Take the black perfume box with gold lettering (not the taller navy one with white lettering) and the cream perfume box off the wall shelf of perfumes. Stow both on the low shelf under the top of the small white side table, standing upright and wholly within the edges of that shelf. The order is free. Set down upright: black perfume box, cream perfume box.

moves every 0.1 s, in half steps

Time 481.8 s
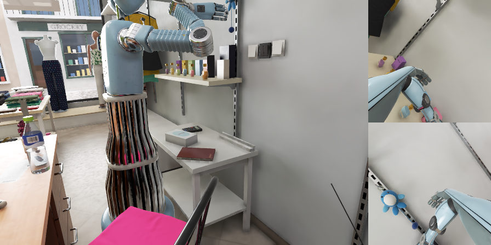C516 R540440585520518596598496480108t516523626i525655627m507655627r489656622l472656603e517480497 L473456687590513457459484410108t516477626i525345627m507345627r489344622l472344603e375508675

hold
R499498503499500498500
R497496511493496492500
R495492525483492480500
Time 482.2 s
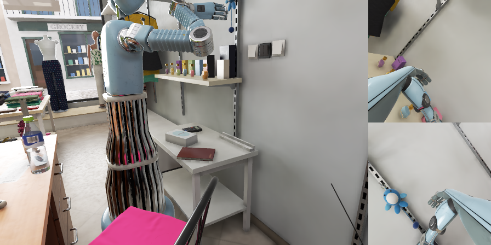C516 R539439587519522596598490483108t516523626i525655627m507655627r489656622l472656603e517480497 L473456687590513457459484410108t516477626i525345627m507345627r489344622l472344603e375508675

R494490540473488467500e499478490
R492492553463484455500e497468484
R486496563453480444500e497464482
R484506568445478431500e493460479
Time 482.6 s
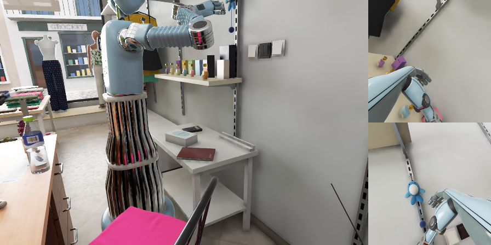C516 R537439600520544587587452505108t516523626i525655627m506655627r489656622l472656603e517473495 L473456687590513457459484410108t516477626i525345627m507345627r489344622l472344603e375508675

R481518567438476423500e490458476
R481536560434476416500e486454475
R485554551431476413500e484456469
R486572536431474413500e480460469
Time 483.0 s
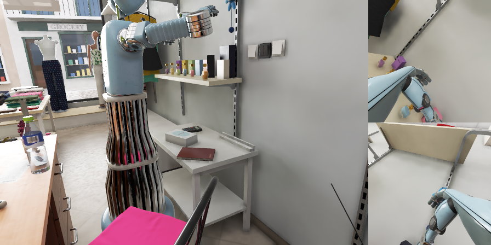C516 R535450611543565563539424552108t516523626i525655627m506655627r489656622l472656603e515464490 L473456687590513457459484410108t516477626i525345627m507345627r489344622l472344603e375508675

R490584520433472414500e477464467
R493592504437472419500e476462470
R497592490442474428500e476464472
R498588480450474440500e477474474
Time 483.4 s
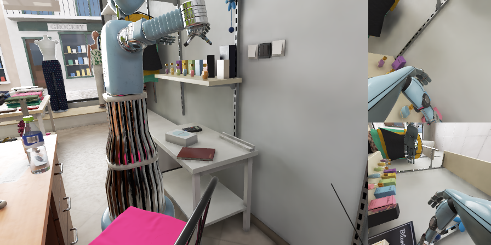C516 R535469611569556545484450585108t516523626i525655627m506655627r489656622l472656603e510456483 L473456687590513457459484410108t516477626i525345627m507345627r489344622l472344603e375508675

R498578473460476452500e479480479
R500562473468482464500e483486480
R500542479478488476500e489486491
R499522490488492489500e494490495
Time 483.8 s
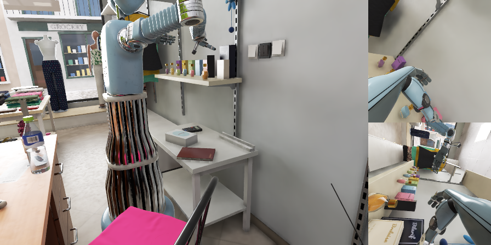C516 R535481606577546544463476590108t516523626i525655627m506655627r489656622l472656603e506453479 L473456687589513457459485410108t516477626i525345627m507345627r489344622l472344603e375508675

hold
hold
R499500498500502500500
hold
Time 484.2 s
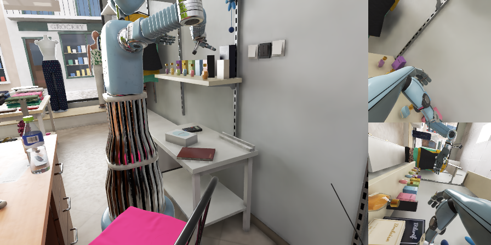C516 R535481606577547544463477590108t516523626i525655627m506655627r489656622l472656603e506453479 L473456687590513457459484410108t516477626i525345627m507345627r489344622l472344603e375508675

R502500499500500500500t500501500i500499500m500499500r500499500 Lt500493500i500508500m500508500r500508500l500504503
R507500502499496503500 L506500498503502501500t500491502i500512500m500512500r500512500l500509503
R514504506498494507500 L511502496505508503500t500488500i500512500m500512500r500512500l500507502
R524508511495492512500 L521506493508512506500t500492501i500499500m500499500r500505500l500504500
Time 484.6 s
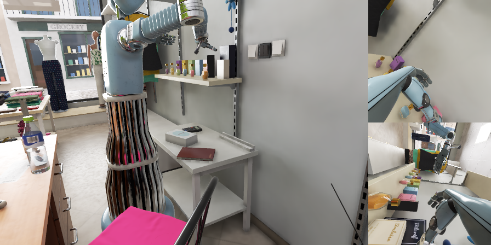C516 R537482607574550545461477589108t516524626i525654627m506654627r489655622l472656603e507453480 L475457687587516454456486411093t516467627i525357627m506357627r489356622l472353606e375508675

R537510518490488516500 L531508490511516507500t500493502i500504501m500502500r500504500l500504499
R547510523488484521500 L538512488514522510500t500501500i500504500m500503500
R553510527487482525500 L544514486516526512500t500499498i500504500m500505500
R553508529487484525500 L546512486518526509500i500502499m500503500
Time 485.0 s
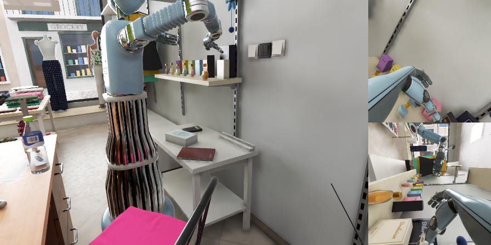C516 R547486612558565548453478586108t516524626i525654627m506654627r489655622l472656603e512447490 L483460683577528442442492419090t516465627i525359628m506359627r489359622l472357606e377504678

R551504528486486523500 L548512485519524509500t500497499
R543502524486488521500 L547514483519524509500t500497500i500504500m500503500
R533500519488492516500 L546514481519526509500t500499500i500499500m500501500
R521500514492494509500 L546514481521526506500i500499500
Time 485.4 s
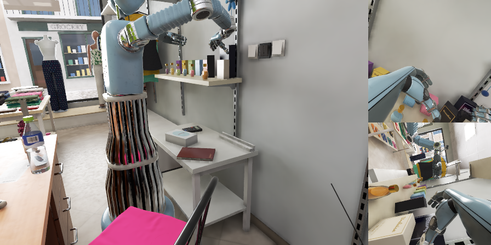C516 R555487617543577546449479583108t516524626i525654627m506654627r489655622l472656603e517444504 L493464679562542433427499432085t516462627i525361627m506361627r489359622l472357606e383500681

R511500507495498506500 L548514481523524505500m500499500
R505498503499500503500 L548514481523524505500
L548512481522524504500
L550512480523524501500
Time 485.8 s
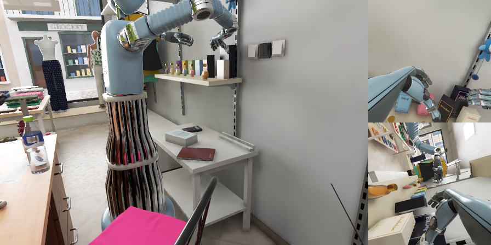C516 R556487618541579546449479583108t516524626i525654627m506654627r489655622l472656603e518444508 L504468674547556431415507448086t516462627i525360627m506360627r489359622l472357606e391496684

L550514478523524501500
R499500498 L550516478523524501500
L552516477523522499500
L551514476522522497500
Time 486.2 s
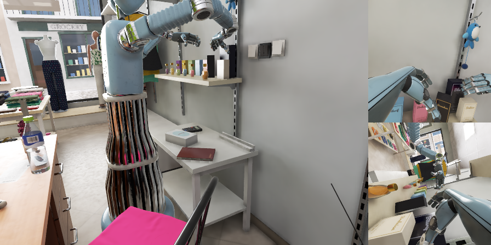C516 R556487618542579545449479583108t516524626i525654627m506654627r489655622l472656603e518444507 L515472670534568435407514466086t516462627i525360627m506360627r489359622l472357606e403494685

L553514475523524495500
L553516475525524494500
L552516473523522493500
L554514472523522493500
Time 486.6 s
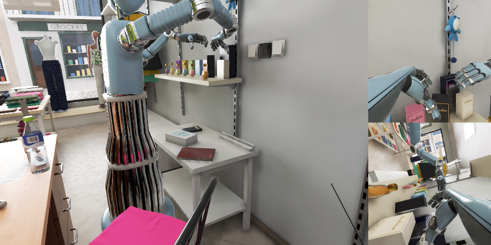C516 R556487618542579545449479583108t516524626i525654627m506654627r489655622l472656603e518444507 L526476664526577442403523487086t516462627i525360627m506360627r489359622l472357606e416495684

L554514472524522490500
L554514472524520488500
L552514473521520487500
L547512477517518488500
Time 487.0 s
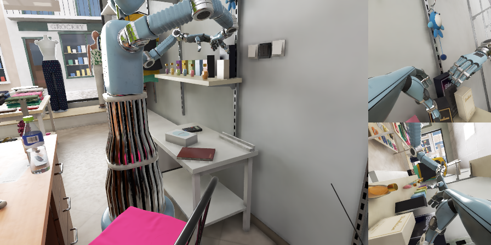C516 R556487618542579545449479583108t516524626i525654627m506654627r489655622l472656603e518444507 L538480659523584452405531508086t516462627i525360627m506360627r489359622l472357606e429495680

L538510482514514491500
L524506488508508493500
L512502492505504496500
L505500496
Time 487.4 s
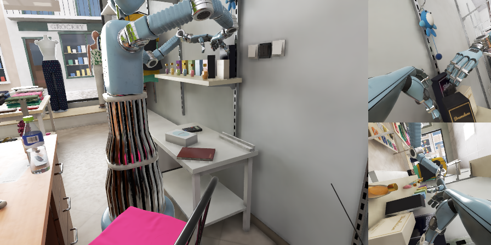C516 R556487618542579546449479583108t516524626i525654627m506654627r489655622l472656603e518444507 L543481657524586456407534516086t516462627i525360627m506360627r489359622l472357606e435495678

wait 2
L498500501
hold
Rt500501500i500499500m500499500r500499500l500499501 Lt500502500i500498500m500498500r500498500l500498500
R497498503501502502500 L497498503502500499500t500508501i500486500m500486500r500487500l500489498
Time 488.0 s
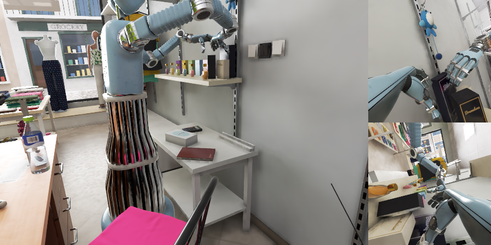C516 R556487618542579546449479583108t516524626i525654627m506654627r489655622l472656603e518444507 L543481657524586456407534516086t516462627i525360627m506360627r489359622l472356606e435495678

R494496506499506503500 L494498506504502499500t500513500m500486500r500487500l499485494
R485492513497512505500 L489496512506502498500r500490500l500492498
R479488519499518509500 L485492517508504498500t500509499l501500501
R471486528500524513500 L478490524512506498500t500504499l501502502
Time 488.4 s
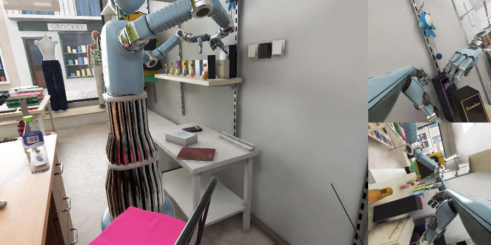C516 R554486620542581542455478587108t516525626i525653627m506654627r489654622l472655604e517440507 L541480659524588459408534518108t516474627i525346627m506346627r489346623l472343602e434494679

R468486533500530515500 L475490529516506497500
R467488535500532515500 L474488529516508497500
R465488536503532516500 L472490530516508497500
R470490530504530513500 L475490529515506495500
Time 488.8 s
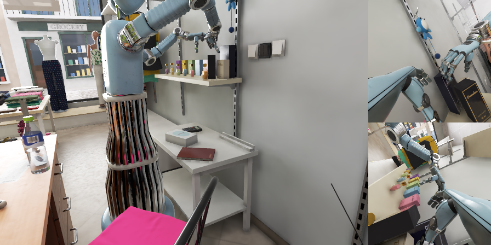C516 R547484627541585532479474594108t516525626i525653627m506654627r489654622l472655604e514431511 L536478666524591467410534527108t516476627i525346627m506346627r489345623l473347605e431491681

R476492524503524510500 L480492523511506496500
R485494517502518508500 L485494517510504497500
R491498511502510506500 L491494511506502498500
R495498504501504502500 L495498504
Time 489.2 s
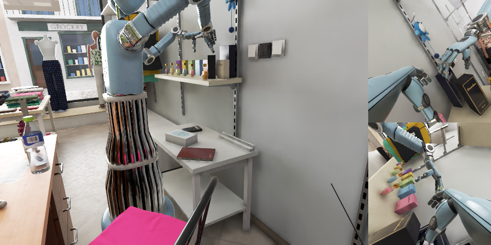C516 R543482632540588527499471596108t516525626i525653627m506654627r489654622l472655604e512426515 L532477671526593475412534533108t516476627i525346627m506346627r489345623l473347605e429489682

hold
L499500498502500499500
hold
L500500500
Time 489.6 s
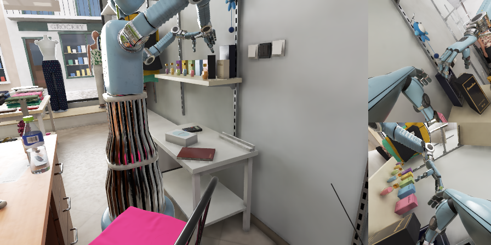C516 R542482632540588527500471596108t516525626i525653627m506654627r489654622l472655604e512425516 L532477671527593475412534534108t516476627i525346627m506346627r489345623l473347605e429489682

R500504500
R500512500500498500500
R500528500
R500544500500496500500
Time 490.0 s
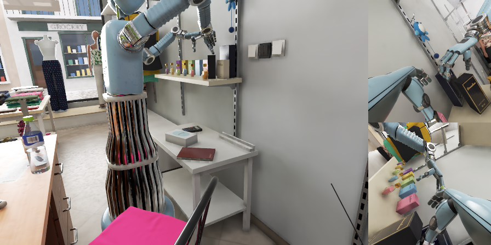C516 R543485632539588527499471596108t516525626i525653627m506654627r489654622l472655604e513428515 L532477672526593475412534534108t516476627i525346627m506346627r489345623l473347605e429489682

R500554500
R502556499500498500500
R499552498
R499544498
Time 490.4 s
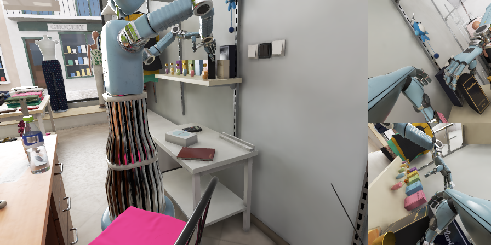C516 R543497632539588528497471596108t516525626i525653627m506654627r489654622l472655604e518439515 L532477672526593475412534534108t516476627i525346627m506346627r489345623l473346605e429489682

R500534500
R500528500
R499520498
R499514498
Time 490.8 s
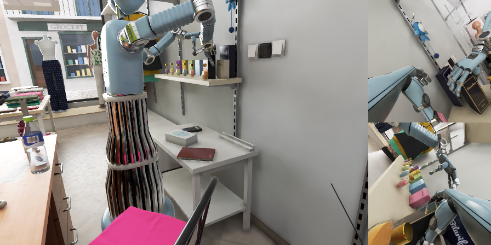C516 R543504632539588528497471596108t516525626i525653627m506654627r489654622l472655604e520445515 L532477672526593475412534534108t516476627i525346627m506346627r489345623l473346605e429489682

hold
hold
R500500500
hold
Rt500505501i500492500m500492500r500492500l500496502
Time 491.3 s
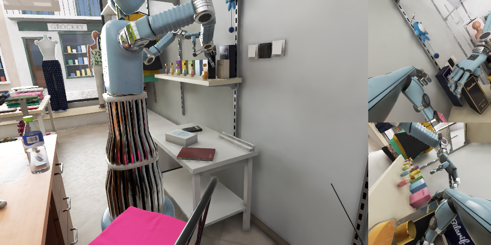C516 R543505632539588528497471596108t516525626i525653627m506653627r489654622l472655604e520446515 L532477672526593475412534534108t516476627i525346627m506346627r489345623l473346605e429489682

Rt500508502i500488500m500488500r500488500l500490502
Rt500511500i500488500m500488500r500488500l500488501
Rt500512500i500488500m500488500r500488500l500489499
Rt500511500i500488500m500488500r500488500l500489499
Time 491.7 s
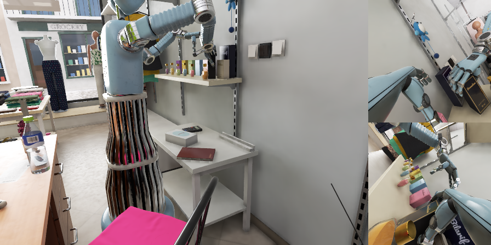C516 R543505632539588528497471596083t516538627i525637627m506637627r489638622l472640606e520446515 L532477672526593475412534534108t516476627i525346627m506346627r489345623l473346605e429489682

Rt500504501i500488500m500488500r500488500l500488500
Rt500496500i500501500m500501500r500496500l500496500
Rt500500499i500500501m500502500
Rt500510500i499495501m500500501r500499500l501502500
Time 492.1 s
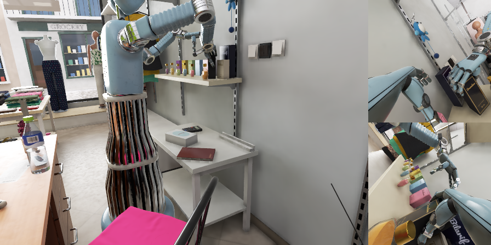C516 R543505632539588528497471596080t516537628i525632628m506634627r489631622l472634606e520445515 L532477672526593475412534534108t516476627i525346627m506346627r489345623l473346605e429489682

Rt500518500i499487501m500494500r500496500l501499501
Rt500516500
Rt500515502i499484499m500491499
Rt500519501i499483499m500491499r500495500
Rt500519501
Rr500495500
hold
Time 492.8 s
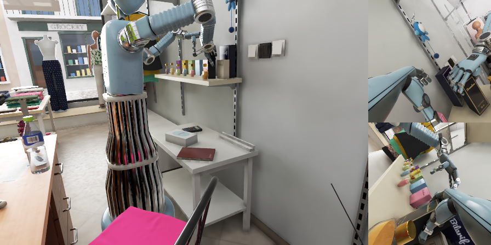C516 R543505632539588528497471596071t516542628i524629627m506629627r489631622l472634607e520445515 L532477672526593475412534534108t516476627i525346627m506346627r489345623l473346605e429489682

hold
R497496499
R498490501
R495482504
R490474507500498500500
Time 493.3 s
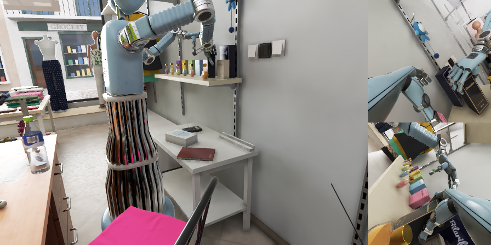C516 R542503633539588528497471596071t516542628i524629627m506629627r489631622l472634607e520444515 L532477672526593475412534534108t516476627i525346627m506346627r489345623l473346605e429489682

R472466524500492500500
R452466540500488500500
R431476549500484500500
R416486547500478500500e498488540
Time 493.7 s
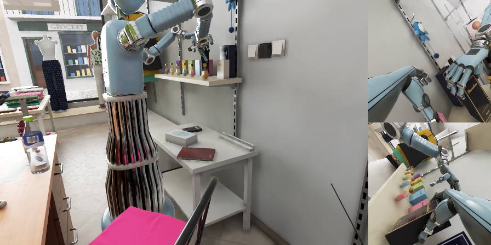C516 R530497642535588532487471595071t516542628i524629627m506629627r489631622l472634607e519438522 L532477672526593475412534534108t516476627i525346627m506346627r489345623l473346605e429489682

R410494520502476499500e499496517
R409500483502474499500
R420502446500476500500
R439506419500480500500
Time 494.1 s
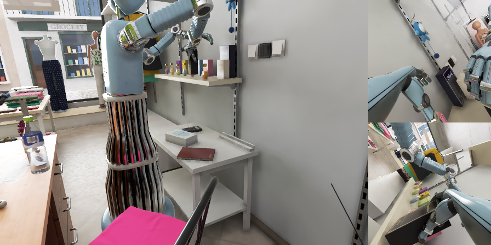C516 R513497639530588537471471591071t516542628i524629627m506629627r489631622l472634607e519438519 L532477672526593475412534534108t516476627i525346627m506346627r489345623l473346605e429489682

R455510405501484502500 L499498498
R467514401499488503500
R471520400498488501500
R475528399498490501500
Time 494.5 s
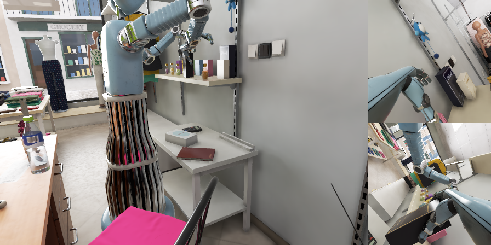C516 R504500618526588541462471588071t516542628i524629627m506629627r489631622l472634607e515443498 L532477672526593475412534534108t516476627i525346627m506346627r489345623l473346605e429489682

R480540402499492503500 L499500496500502500500
R483550407499494503500 L500502487502504499500
R486562414 L501504477506510498500
R486570421497498503500 L500504466510516497500
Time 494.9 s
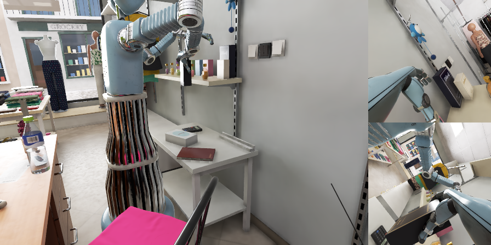C516 R499512596523588542458470586071t516542628i524629627m506629627r489631622l472634607e506454478 L532478668526594476415534540108t516476627i525346627m506346627r489345623l473346605e430490682

R486578429497500503500 L503506457513520496500
R488584435497502503500 L506510446515524493500
R484586436497504503500 L509510441512528492500
R479586440499504503500 L509512441512528492500
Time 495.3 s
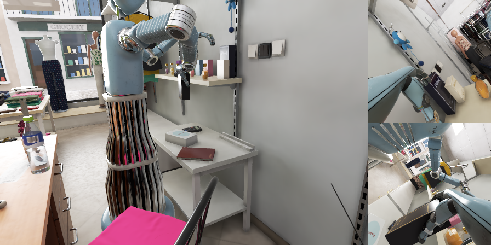C516 R496531582522589540460470587071t516542628i524629627m506629627r489631622l472634607e497465467 L533480656527594481426533559108t516476627i525346627m506346627r489345623l473346605e435491679

R473582439498506501500 L512514439514528491500
R468578437496508501500 L517512440513528489500
R458572434497510503500 L521514441511528488500
R451566430499510503500 L525516440510526486500
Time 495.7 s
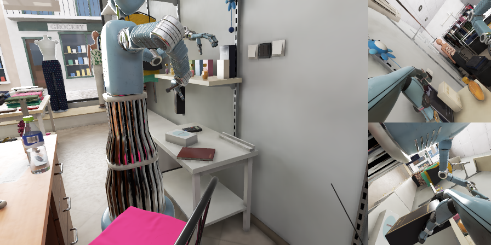C516 R488547568524589538467470589071t516542628i524629627m506629627r489631622l472634607e485475458 L538483643531594484444532576108t516476627i525346627m506346627r489345623l473346605e443492674

R446558427498510501500 L529516439510526486500
R441552426498512501500 L533516439510526486500
R439550427498514501500 L540518439510526484500
R439546427498516501500 L545518438509526482500
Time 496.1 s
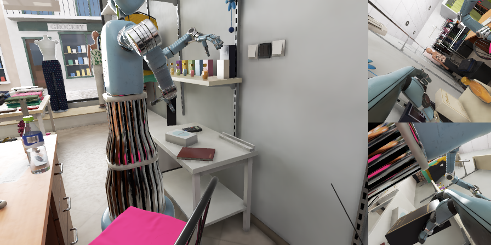C516 R475559551528589536476470592071t516542628i524629627m506629627r489631622l472634607e466478449 L546487629539591484465531588108t516476627i525346627m506346627r489345623l473346605e454492666

R444540434498514501500 L547518443508522485500
R452534446499512503500i500484500 L544514453506518486500
R467526460499510503500 L533510466505512488500
R478516476498506501500 L521508479502508493500
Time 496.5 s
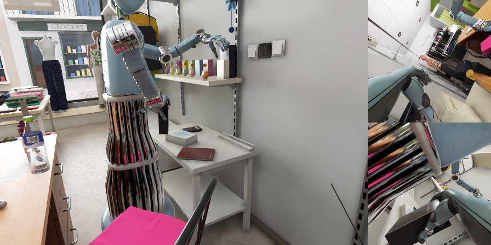C516 R467566540530589533484470594071t516542628i525629627m507629627r489631622l472634607e451478445 L555490619545588482480530593108t516476627i525346627m506346627r489345623l473346605e464488657

R486506490498504501500l500500499 L510504491
L504500499
R498500501 L500498500
Rl500498500
hold
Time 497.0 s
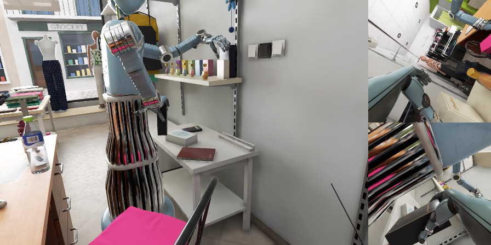C516 R466566539531590532485471595071t516542628i525629627m507629627r489631622l472634606e448478445 L556490618545587481481530593108t516476627i525346627m506346627r489345623l473346605e465488656

L500506500
L503514497501498497500
Rm500492500l501498500 L505532496501496497500
L505550494
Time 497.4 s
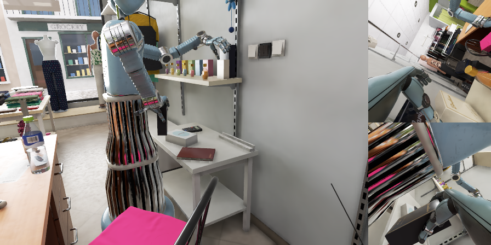C516 R466566539530590532485471595071t516542628i525629627m507629627r489631622l471632606e448478445 L557494618546587483480529593108t516476627i525346627m506346627r489345623l473346605e464490655

L503558495500498500500
R500498500 L502556499
L500546500
L500536500e492514500
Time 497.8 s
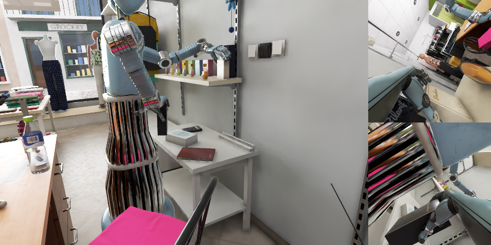C516 R466566539530590532485471595071t516542628i525629627m507629628r489631622l472631606e448478445 L558506617547587483479530593108t516476627i525346627m506346627r489345623l473346605e463497654

L500526500
L498516501
L497508499
L500502500
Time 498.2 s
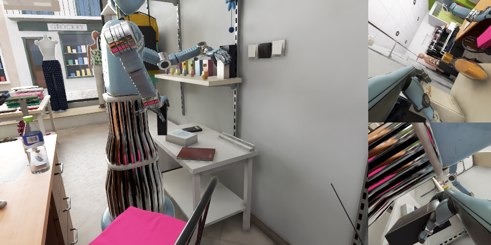C516 R466566539530590532485471595071t516542628i525629627m507629628r489631622l472631606e448478445 L558510617547587483479529593108t516476627i525346627m506346627r489345623l473346605e462499654

hold
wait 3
Rl502498500
L498498501
hold
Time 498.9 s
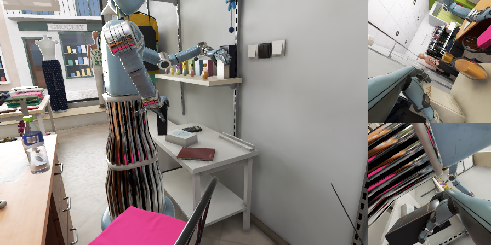C516 R466566539530590532485471595071t516542628i525629627m507629628r489631622l472631606e448478445 L558510617547587483479529593108t516476627i525346627m506346627r489345623l473346605e462498654

hold
Lt500499500i500503500m500502500r500502500l500502501
Lt500493502i500512500m500512500r500512500l500511501
Lt500491502i500512500l500512501
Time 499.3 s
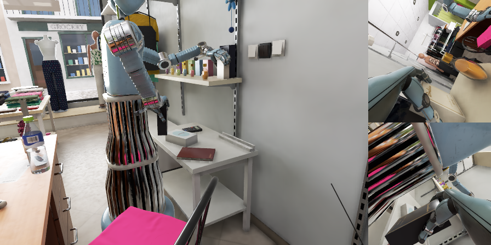C516 R466566539530590532485471595071t516542628i525629627m507629628r489631622l472630606e448478445 L558510617547587483479529593103t516473628i525354627m506353627r489353623l474354609e462498654

Lt500490500i500512500m500512500r500512500l499509498
Lt500489499i500512500m500512500r500512500l499508498
Lt500490500i500505500m500511500r500510500l499504499
Lt500496501i500499501m500498500r500503500l500501500
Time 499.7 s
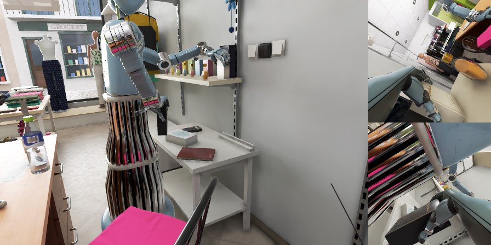C516 R466566539530590532485471595071t516542628i525629627m507629628r489631622l472630606e448478445 L558510617546587483479529593088t516467627i525363627m506364627r489363622l472363606e462498654

Lt500490502i500504502m500498501r500501500l500497500
Lt500482502i499512502m500503500r500503500
Lt500482500i499515501m500507500
Lt500483501i499516501m500508500r500505501l500502500
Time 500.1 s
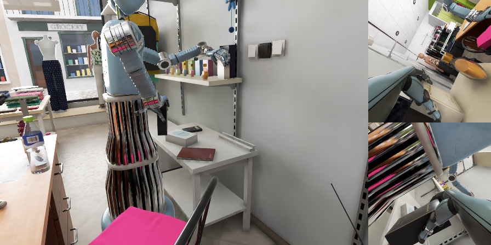C516 R466566539530590532485471595071t516542628i525629627m507629628r489631622l472630606e448478445 L558510617546587483479529593084t516463628i525362628m506362628r488361622l472360606e462498654

Lt500483502
Lt500482501
hold
hold
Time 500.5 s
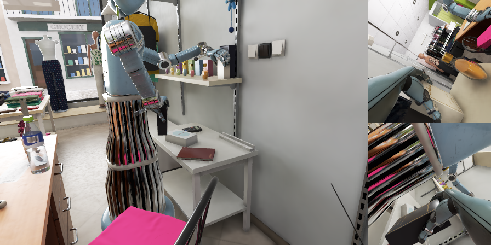C516 R466566539530590532485471595071t516542628i525629627m507629628r489631622l472630606e448478445 L558510617546587483479529593084t516462628i525362628m506362628r488361623l472362606e462498654

L498494501
L498488501
L494478506
L484472516
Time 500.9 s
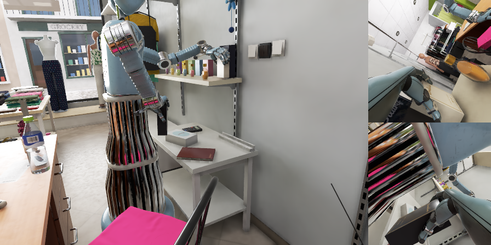C516 R466566539530590532485471595071t516542628i525629627m507629628r489631622l472630606e448478445 L557507618546587483479529593085t516463628i525362628m506362628r488361623l472362606e462498655

L465470534499498498500
L445474553499496498500
L430484564500494500500
L422492566
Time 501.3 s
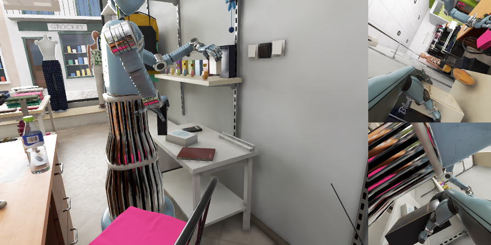C516 R466566539530590532485471595071t516542628i525629627m507629628r489631622l472630606e448478445 L546503628548587485476529593085t516463628i525362628m506362628r488361623l472362606e452501663

L415498564498496501500
L412502559498494501500
L406502548e411522538
L402500535501498502500
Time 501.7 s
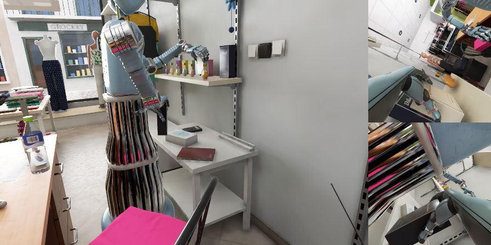C516 R466566540530590532485471595071t516542628i525629627m507629628r489631622l472630606e448478445 L524503642549586487472530591085t516463628i525362628m506362628r488361623l472362606e434507673

L397498520501496502500
L396500501
L395504487499498503500
L399512477
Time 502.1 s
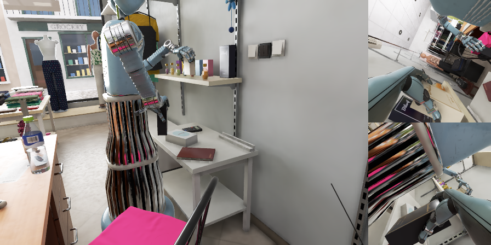C516 R466566539530590532485471595071t516542628i525629627m507629628r489631622l472630606e448478445 L501503642548587489469529590085t516463628i525362628m506362628r488361623l472362606e413512676

L403526472499500503500
L407538471499498503500
L412550475497496503500
L416562480
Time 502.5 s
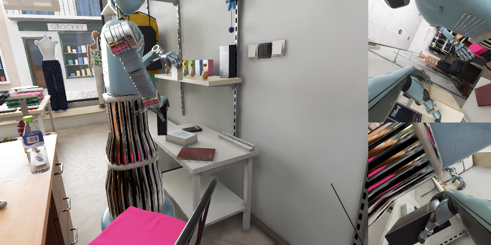C516 R466566539530590532485471595071t516542628i525629627m507629628r489631622l472630606e448478445 L481513636548587489466530589085t516463628i525362628m506362628r488361623l472362606e390519672

L423570482499498503500
L426572484499496504500
L426574484499496504500
L426574484499496503500
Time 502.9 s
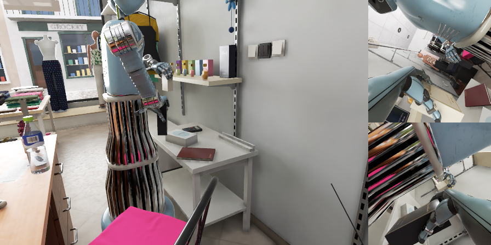C516 R466566539530590532485471595071t516542628i525629627m507629628r489631622l472630606e448478445 L464529633547588490463529588085t516463628i525362628m506362628r488361623l472362606e369525658

L427570481499496503500
L424568478499494503500
L421564475499494503500
L420560471499496503500
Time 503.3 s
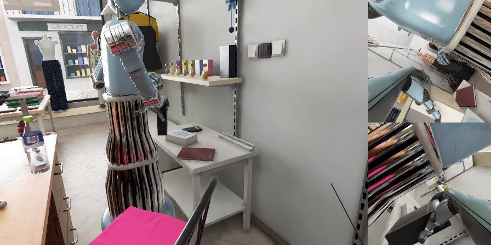C516 R466566539530590532485471595071t516542628i525629627m507629628r489631622l472630606e448478445 L447544628547588492458530586085t516463628i525362628m506362628r488361623l472362606e350526639

L420558471501496502500
L420556471501496502500
L429548474
L443538478499498503500
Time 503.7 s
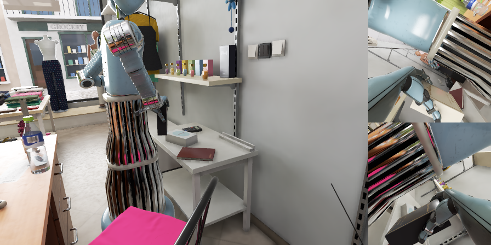C516 R466566539530590532485471595071t516542628i525629627m507629628r489631622l472630606e448478445 L430556622547588493456530585085t516463628i525362628m506362628r488361623l472362606e337521620

L462526487
L477516493
L489506497501500502500t499481501i499515500r501505500
hold
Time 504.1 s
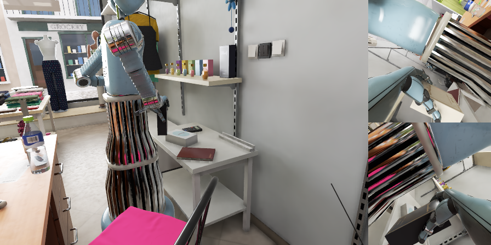C516 R466566539530590532485471595071t516542628i525629627m507629628r489631622l472630606e448478445 L426559620546589493455530584085t516463628i525362628m506362628r488361623l472362606e334518614

L500498500
hold
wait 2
R500500500 L500500500
R500506500 L500506500
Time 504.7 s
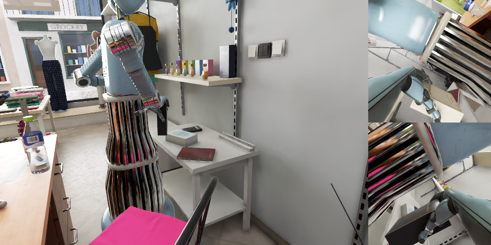C516 R466566539530590532485471595071t516542628i525629627m507629628r489631622l472630606e448478445 L426560620546589493455530584085t516463628i525361627m506361628r489360622l472362606e334518614

R500512500e494514500 L500512500e499508503
R500518500i498484500m499492499l502498500e494520500 L500518500e497516505
R500522500e500524500 L500524500e499522503
R500528500e501528502 L500528500e500526500
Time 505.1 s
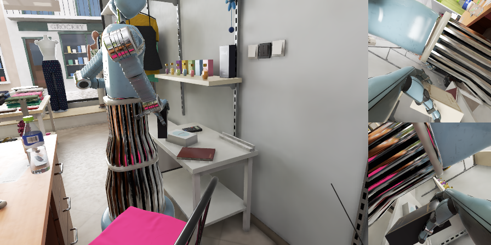C516 R466571539530590532485471595071t516542628i525629627m506629627r489630622l472630606e448482445 L426565620546589493455530584085t516463628i525361627m506361628r489360622l472362606e334522615

R500536500e501534502 L500534500e502532499
R500542500e501540504 L498542501e502536499
R500546500e501544504 L498546501e504538499
R498552501e501548504 L500550500e506540498
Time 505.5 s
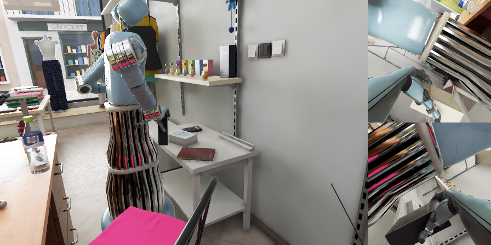C516 R466582539530590532485471595071t516542628i524629627m506629627r489630622l472630606e448491446 L426575620546589493455530584085t516463628i525361627m506361628r489360622l472362606e335529615

R498548501e501546504 L500548500e504538499
R500542500e501540504 L500544500e504536499
R500538500e503536503 L500540500501500502500e504534499
R500538500e503534503 L500538500e502532499
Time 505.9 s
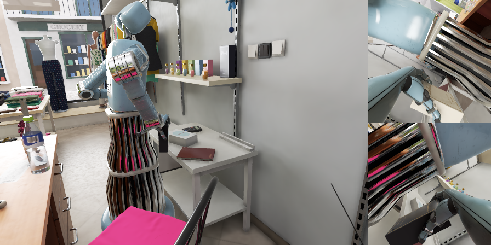C516 R466592539530590532485471595071t516542628i524629627m506629627r489630622l472630606e448501447 L426585620545589493455529584085t516463628i525361627m506361628r489360622l472362606e336538614

R500540500499500503500e503536503 L500538500e502532499
R500540500e501538504 L498540501e504534499
R500540500e501538504 L498542501e504534499
R500542500e504538505 L500542500e504534499
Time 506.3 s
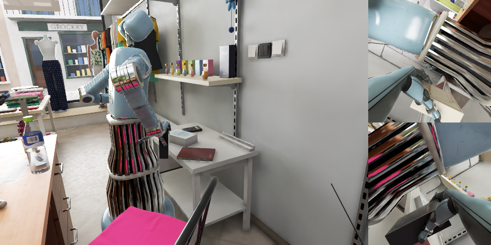C516 R466600539529590532486471595071t516542628i524629627m506629627r489630622l472630606e449510448 L426593620545589493455529584085t516463628i525361627m506361628r489360622l472362606e336545614

R497544499e504540505 L500542500e506534498
R497540499e504536505 L500540500498500501500e506532498
R500534500e504530505 L499534498e504528499
R500536500e504534505 L499536498e504528499
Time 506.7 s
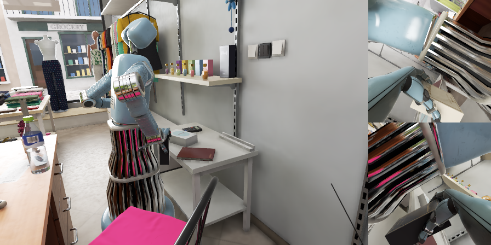C516 R466610539530590532486471595071t516542628i524629627m506629627r489630622l472630606e450518449 L426603620545589493455530584085t516463628i525361627m506361628r489360622l472362606e337553614

R500538500e504536505 L500538500e506530498
R500538500e504536505 L500538500e506528498
R500534500e504532505 L498534501e504526499
R499534498e504530505 L498534501e504526499
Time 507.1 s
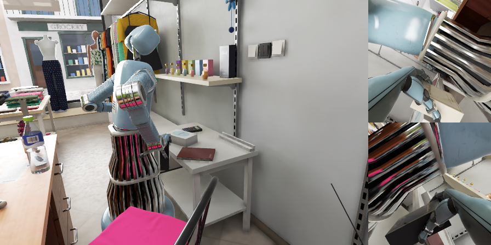C516 R466619539529590532486471595071t516542628i524629627m506629627r489630622l472630606e450526450 L426612620545589493455530584085t516463628i525361627m506361628r489360622l472362606e339559613

R500536500e504532505 L500536500e506528498
R500538500e504534505 L500536500e508528498
R500534500e504530505 L500534500e506526498
R498536501e504532507 L500538500e506528498
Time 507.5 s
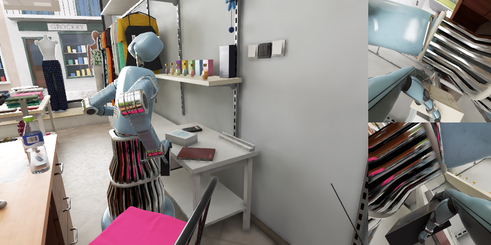C516 R466627539529590532486471595071t516542628i524629627m506629627r489630622l472630606e451533451 L426620620545589493455530584085t516463628i525361627m506361628r489360622l472362606e340565613

R500540500e504536507 L500542500e508530498
R500540500e504536507 L500538500e508528498
R500540500e504536507 L500538500e508528498
R500540500e504536507 L500540500e510528497
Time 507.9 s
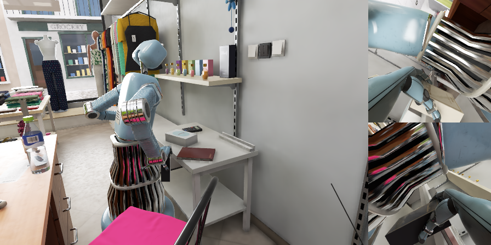C516 R466636539530590532486471595071t516542628i524629627m506629627r489630622l472630606e452541453 L426629620545589493455530584085t516463628i525361627m506361628r489360622l472362606e342572612

R500534500e504530507 L500534500e508524498
R498534501e504530507 L498534501e508524498
R500536500e504532507 L498538501e510526497
R499534498e504530507 L500534500e508524498
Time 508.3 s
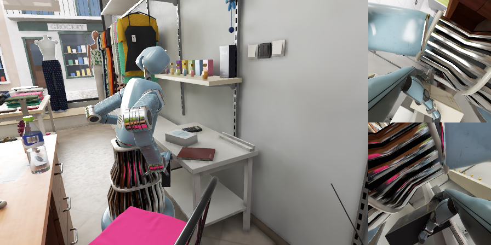C516 R466644539530590532486471595071t516542628i524629627m506629627r489630622l472630606e453548454 L426638620545589493455530584085t516463628i525361627m506361628r489360622l472362606e344577612

R499534498e504530507 L500534500e508522500
R500532500e504528507 L500532500e508522500
R498530501e505528509 L500530500e508522498
R500536500e505532509 L500534500e510524497
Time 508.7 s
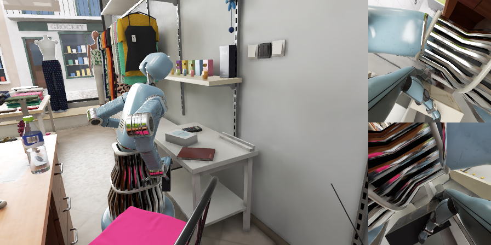C516 R465652539529590532486471595071t516542628i524629627m506629627r489630622l472630606e454555456 L426645620545589493455529584085t516463628i525361627m506361628r489360622l472362606e346583611

R500538500e505534509 L500538500t500481502m500508499r501506501e511526496
R500536500e505532509 L500536500e511526496
R500536500e503534510 L500536500e511526496
R500536500e503532510 L500536500e511524496
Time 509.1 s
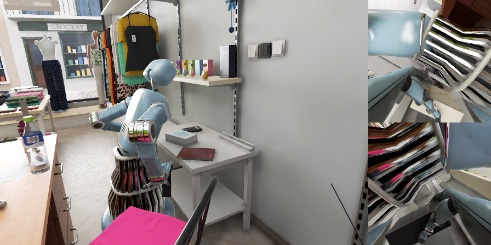C516 R466661539530590532486471595071t516542628i524629627m506629627r489630622l472630606e455563458 L426654620545589493455530584083t516461629i525361627m506361627r489360622l472362606e348589611

R500532500e505528509 L498532501e511520496
R500524500e505520509 L500524500e510516497
R500516500501500497500e502516508 L500518500501500497500e507512496
R500512500e499512504 L500512500e505510496
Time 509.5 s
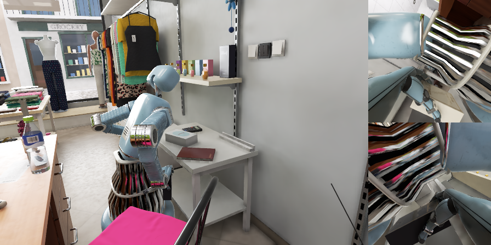C516 R466666539530590532485471595071t516542628i524629627m506629627r489630622l472630606e456568460 L426659620546589493455530584083t516460629i525361627m506361627r489360622l472362606e351593610

Re499508503
L500502500
hold
hold
R504508501500502500500 L501508502500498500500
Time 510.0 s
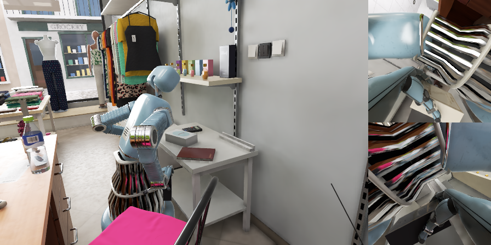C516 R466666539531590532485471595071t516542628i524629627m506629627r489630622l472630606e455568460 L426659620546589493455530584083t516460629i525361627m506361627r489360622l472362606e351593610

R509520503500504500500 L506522505500496500500
R516538510500508500500 L511542507500494500500
R522554518499514498500 L518560511502490499500
R529566531499516496500 L532576515501486497500
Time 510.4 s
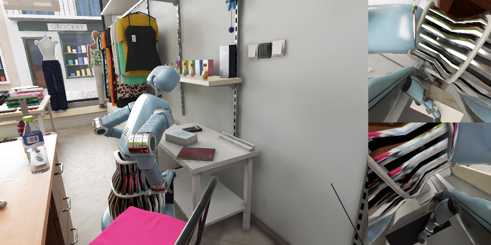C516 R470675542533589530492471595071t516542628i524629627m506629627r489630622l472630606e452578461 L429668622547588496451530582083t516460629i525361627m506361627r489360622l472362606e353600610

R536574541501516496500 L543586516503486497500
R545572549501516496500 L552586517504486499500
R552566553499514496500t499518500r501494501 L558580517504486499500
R560554557497514499500 L567574521504486499500
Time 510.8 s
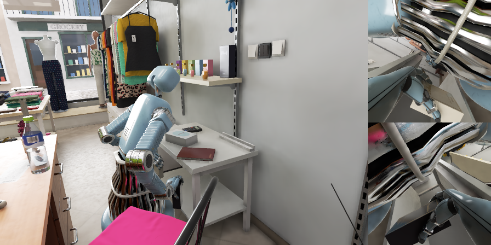C516 R480691552540588526502471596071t516541628i524629627m506629627r489630622l472630606e447599467 L440688626549587502443530576083t516460629i525361627m506361627r489360622l472362606e362617611

R565544559498516501500 L576566520502486499500e536554528
R566534563500516500500 L582558520502486499500e538550534
R563530568500516500500 L586550521503488501500
R560526571500516500500 L591544517501488502500
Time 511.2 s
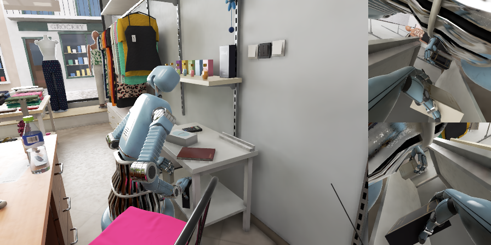C516 R493699564543588521512471595072t516541628i524629627m506629627r489630623l472630606e448616476 L456700630549587508436529571083t516460629i525361627m506361627r489360622l472362606e372629617

R555524569500514500500r500495500 L588538514500488500500e545542530
R543520556500512500500 L570532509502492499500e535532531
R530520541500510500500 L549530508502494499500e533526517
R519520526 L530524503e527520506
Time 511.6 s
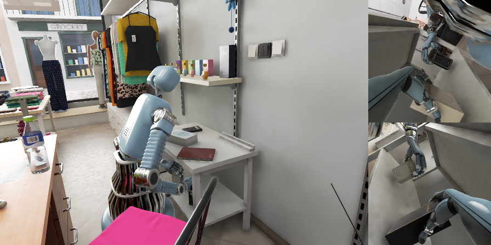C516 R505706579544588516523472593072t516541628i524629627m506629627r489630622l472630606e448629487 L475710634548587512431529566083t516460629i525361627m506361627r489360622l472362606e381638622

R511516515500502500500 L517518501
R504512505500502500500 L506514500
R501506502 L502508499
R499502498
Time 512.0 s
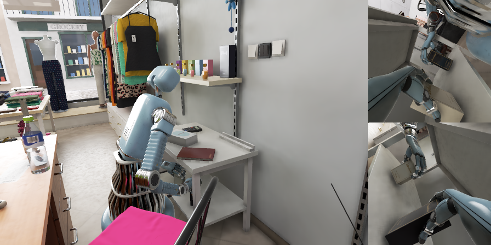C516 R507709581545588515524472593072t516541628i524629627m506629627r489630622l472630606e449632490 L477714634548587512431529566083t516460629i525361627m506361627r489360622l472362606e384640622

L498500501
hold
hold
R500500500
R500502500 L500502500
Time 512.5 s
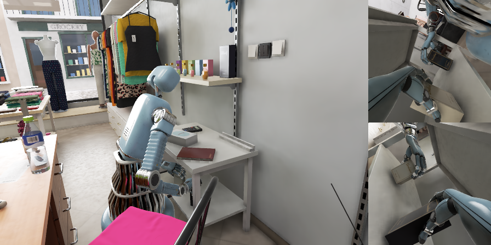C516 R507709581545588515524471593072t516541628i524629627m506629627r489630622l472630606e449632490 L477714634548587512431529566083t516460629i525361627m506361627r489360622l472362606e384640622

R500506500 L500506500
R500508500 L500506500
R500506500 L500506500
R498506501 L500508500
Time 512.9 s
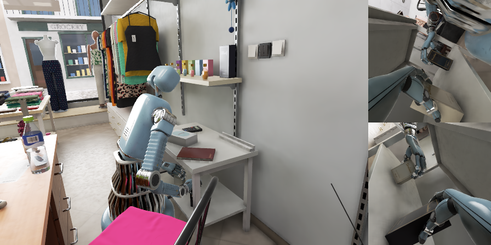C516 R507711581545588516524471593072t516541628i524629627m506629627r489630622l472630606e449632490 L477716634548587512431529566083t516460629i525361627m506361627r489360622l472362606e385640622

R498508501 L500508500
R500510500 L500508500
R500498500 L500496500
hold
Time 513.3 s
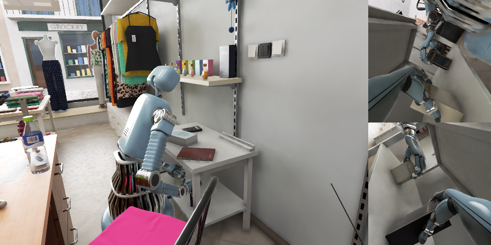C516 R506711581545588515524472593072t515541628i524629627m506629627r489631622l472629606e449632490 L477716634548587512430529566083t516460629i525361627m506361627r489360622l472362606e386641622

hold
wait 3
R500500500t500510501i499491501m500496500r500497500l501499500 Lt500491501i500509501m500505500r500503501
Rt500501500i500499500m500499500r500499500l501500500 Lt500499500i500501500m500501500r500501500
Rt500498500i500502500m500502500r500502500l500502500 Lt500501501i500498500m500498500r500498500l500498500
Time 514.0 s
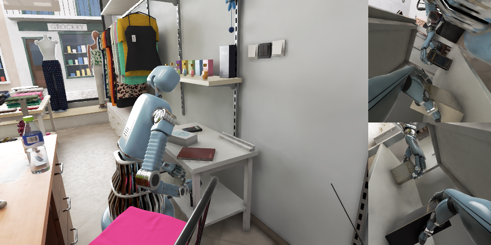C516 R507711581545588515524471593074t515540628i524630628m506630627r489631622l471629606e449632490 L477716634548587512431529566085t516462629i525361627m506361627r489360623l472362606e386641622

Rt500497500i500504500m500504500r500504500l500505500 Lt500501499i500496500m500496500r500496500l500496500
Rt500494501i500513500m500513500r500512500l501514500 Lt500508499i500491500m500487500r500490500l500491501
Rt500483498i500523499m500521499r500519499l499529493 Lt500515497i500484500m500482500r500484499l499480493
Rt501482497i500523498m500518499r500513499l500523494 Lt500517496m500487500r500488500l500487496
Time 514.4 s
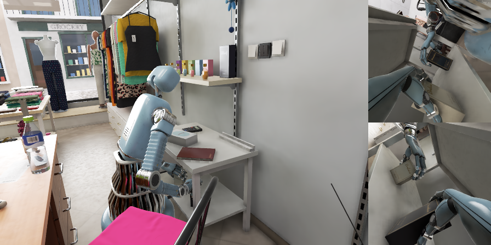C516 R507711581545588515524471593104t515528627i525649628m506647627r489647622l471654603e449632491 L477716634548587512431529566108t516473628i525347627m506345627r489346622l471345603e386641622

Rt501492498i500510499m500509500r500509500l500511496 Lt500509498i500494500m500496500r500494500l500493497
Rt500501499i500499500l502497503 Lt500502499l501502502
Rt500504501i500495501m500499500 Lm500502500r500501500l501501501
Rl501496504 Lt500499500i500501500
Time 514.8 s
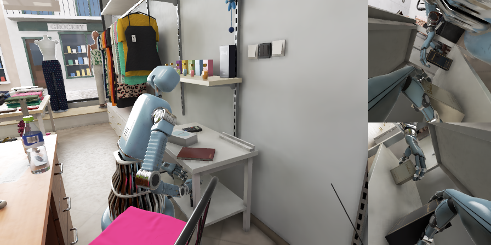C516 R507711581545588515524471593108t516526627i525652627m506651627r489652622l472655603e449633491 L477716634548587512431529566108t516475627i525344627m506344627r489344623l472344603e386641622

Rt500501500
hold
Rt500501499
R500498500
R500494500 L499496496
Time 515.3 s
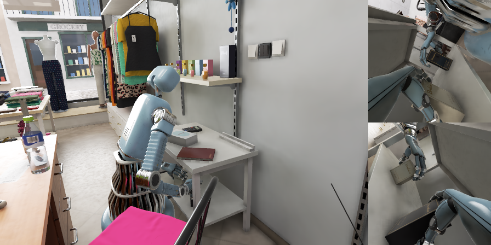C516 R507710581545588515524471593108t516527626i525651627m506651627r489652622l472652606e449632490 L477716634548587512431529566108t516477626i525345627m506345627r489344622l472344603e386641622

R498486501500498500500 L498492492
R494476502t500499500 L495486491
R490466503500496500500 L491482490
R487452500500492500500 L486478488e474482496
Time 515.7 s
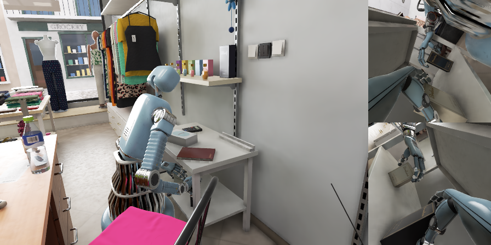C516 R505705581544588516523472593108t516527626i525651627m506651627r489652622l472652606e449630488 L476713632548587512431529566108t516477626i525345627m506345627r489344622l472344603e383639620

R477448488502488499500 L481472485500498500500e467476496
R459454469502480499500 L472466484e464472486
R441468453500476500500 L464460484
R432490444500474500500 L458460486
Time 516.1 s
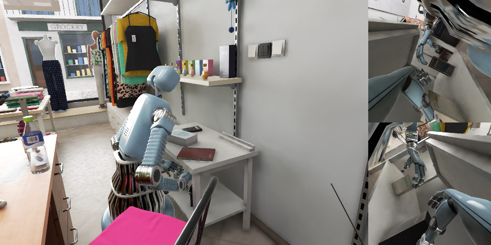C516 R497696576542588522510472595108t516527626i525651627m506651627r489652622l472652606e453619476 L470706629547587513430528565108t516477626i525345627m506345627r489344622l472344603e375633618

R431500448500474500500 L458464488
R437498461500478500500 L463468489
R450492474500484500500 L472476490
R466490486500490500500 L481484491
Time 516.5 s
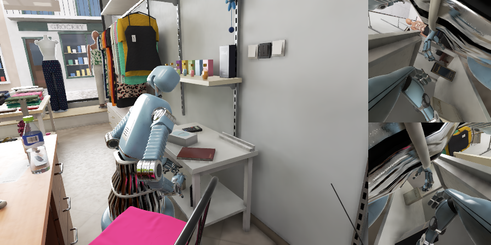C516 R483694567538588529494471596108t516527626i525651627m506651627r489652622l472652606e456610470 L462699626547587513430528565108t516477626i525345627m506345627r489344622l472344603e368625614

R482494495500494500500 L488492495
hold
hold
R500500500
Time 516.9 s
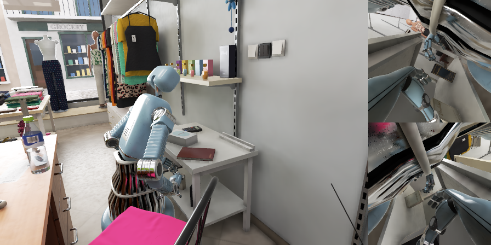C516 R480693567537588530491471595108t516527626i525651627m506651627r489652622l472652606e456609469 L460698626547587513430529565108t516477626i525345627m506345627r489344622l472344603e367624613

hold
L500498500
hold
L500500500
hold
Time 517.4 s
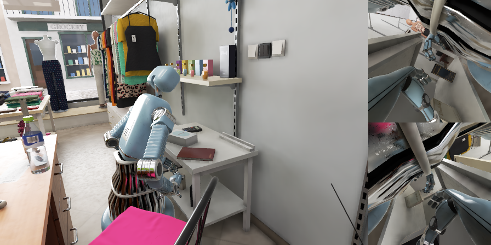C516 R480693567537588530491471595108t516527626i525651627m506651627r489652622l472652606e456609469 L460698626547587513430529565108t516477626i525345627m506345627r489344622l472344603e367624613

hold
hold
hold
hold
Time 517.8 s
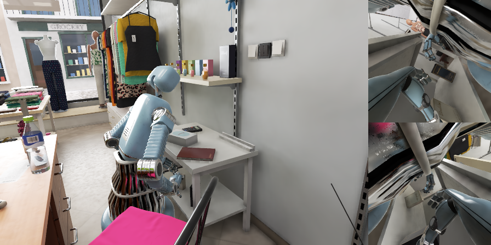C516 R480693567537588530491471595108t516527626i525651627m506651627r489652622l472652606e456609469 L460698626547587513430529565108t516477626i525345627m506345627r489344622l472344603e367624613

hold
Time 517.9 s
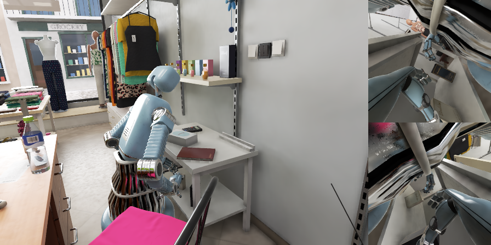C516 R480693567537588530491471595108t516527626i525651627m506651627r489652622l472652606e456609469 L460698626547587513430529565108t516477626i525345627m506345627r489344622l472344603e367624613

hold
hold
hold
hold
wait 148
done
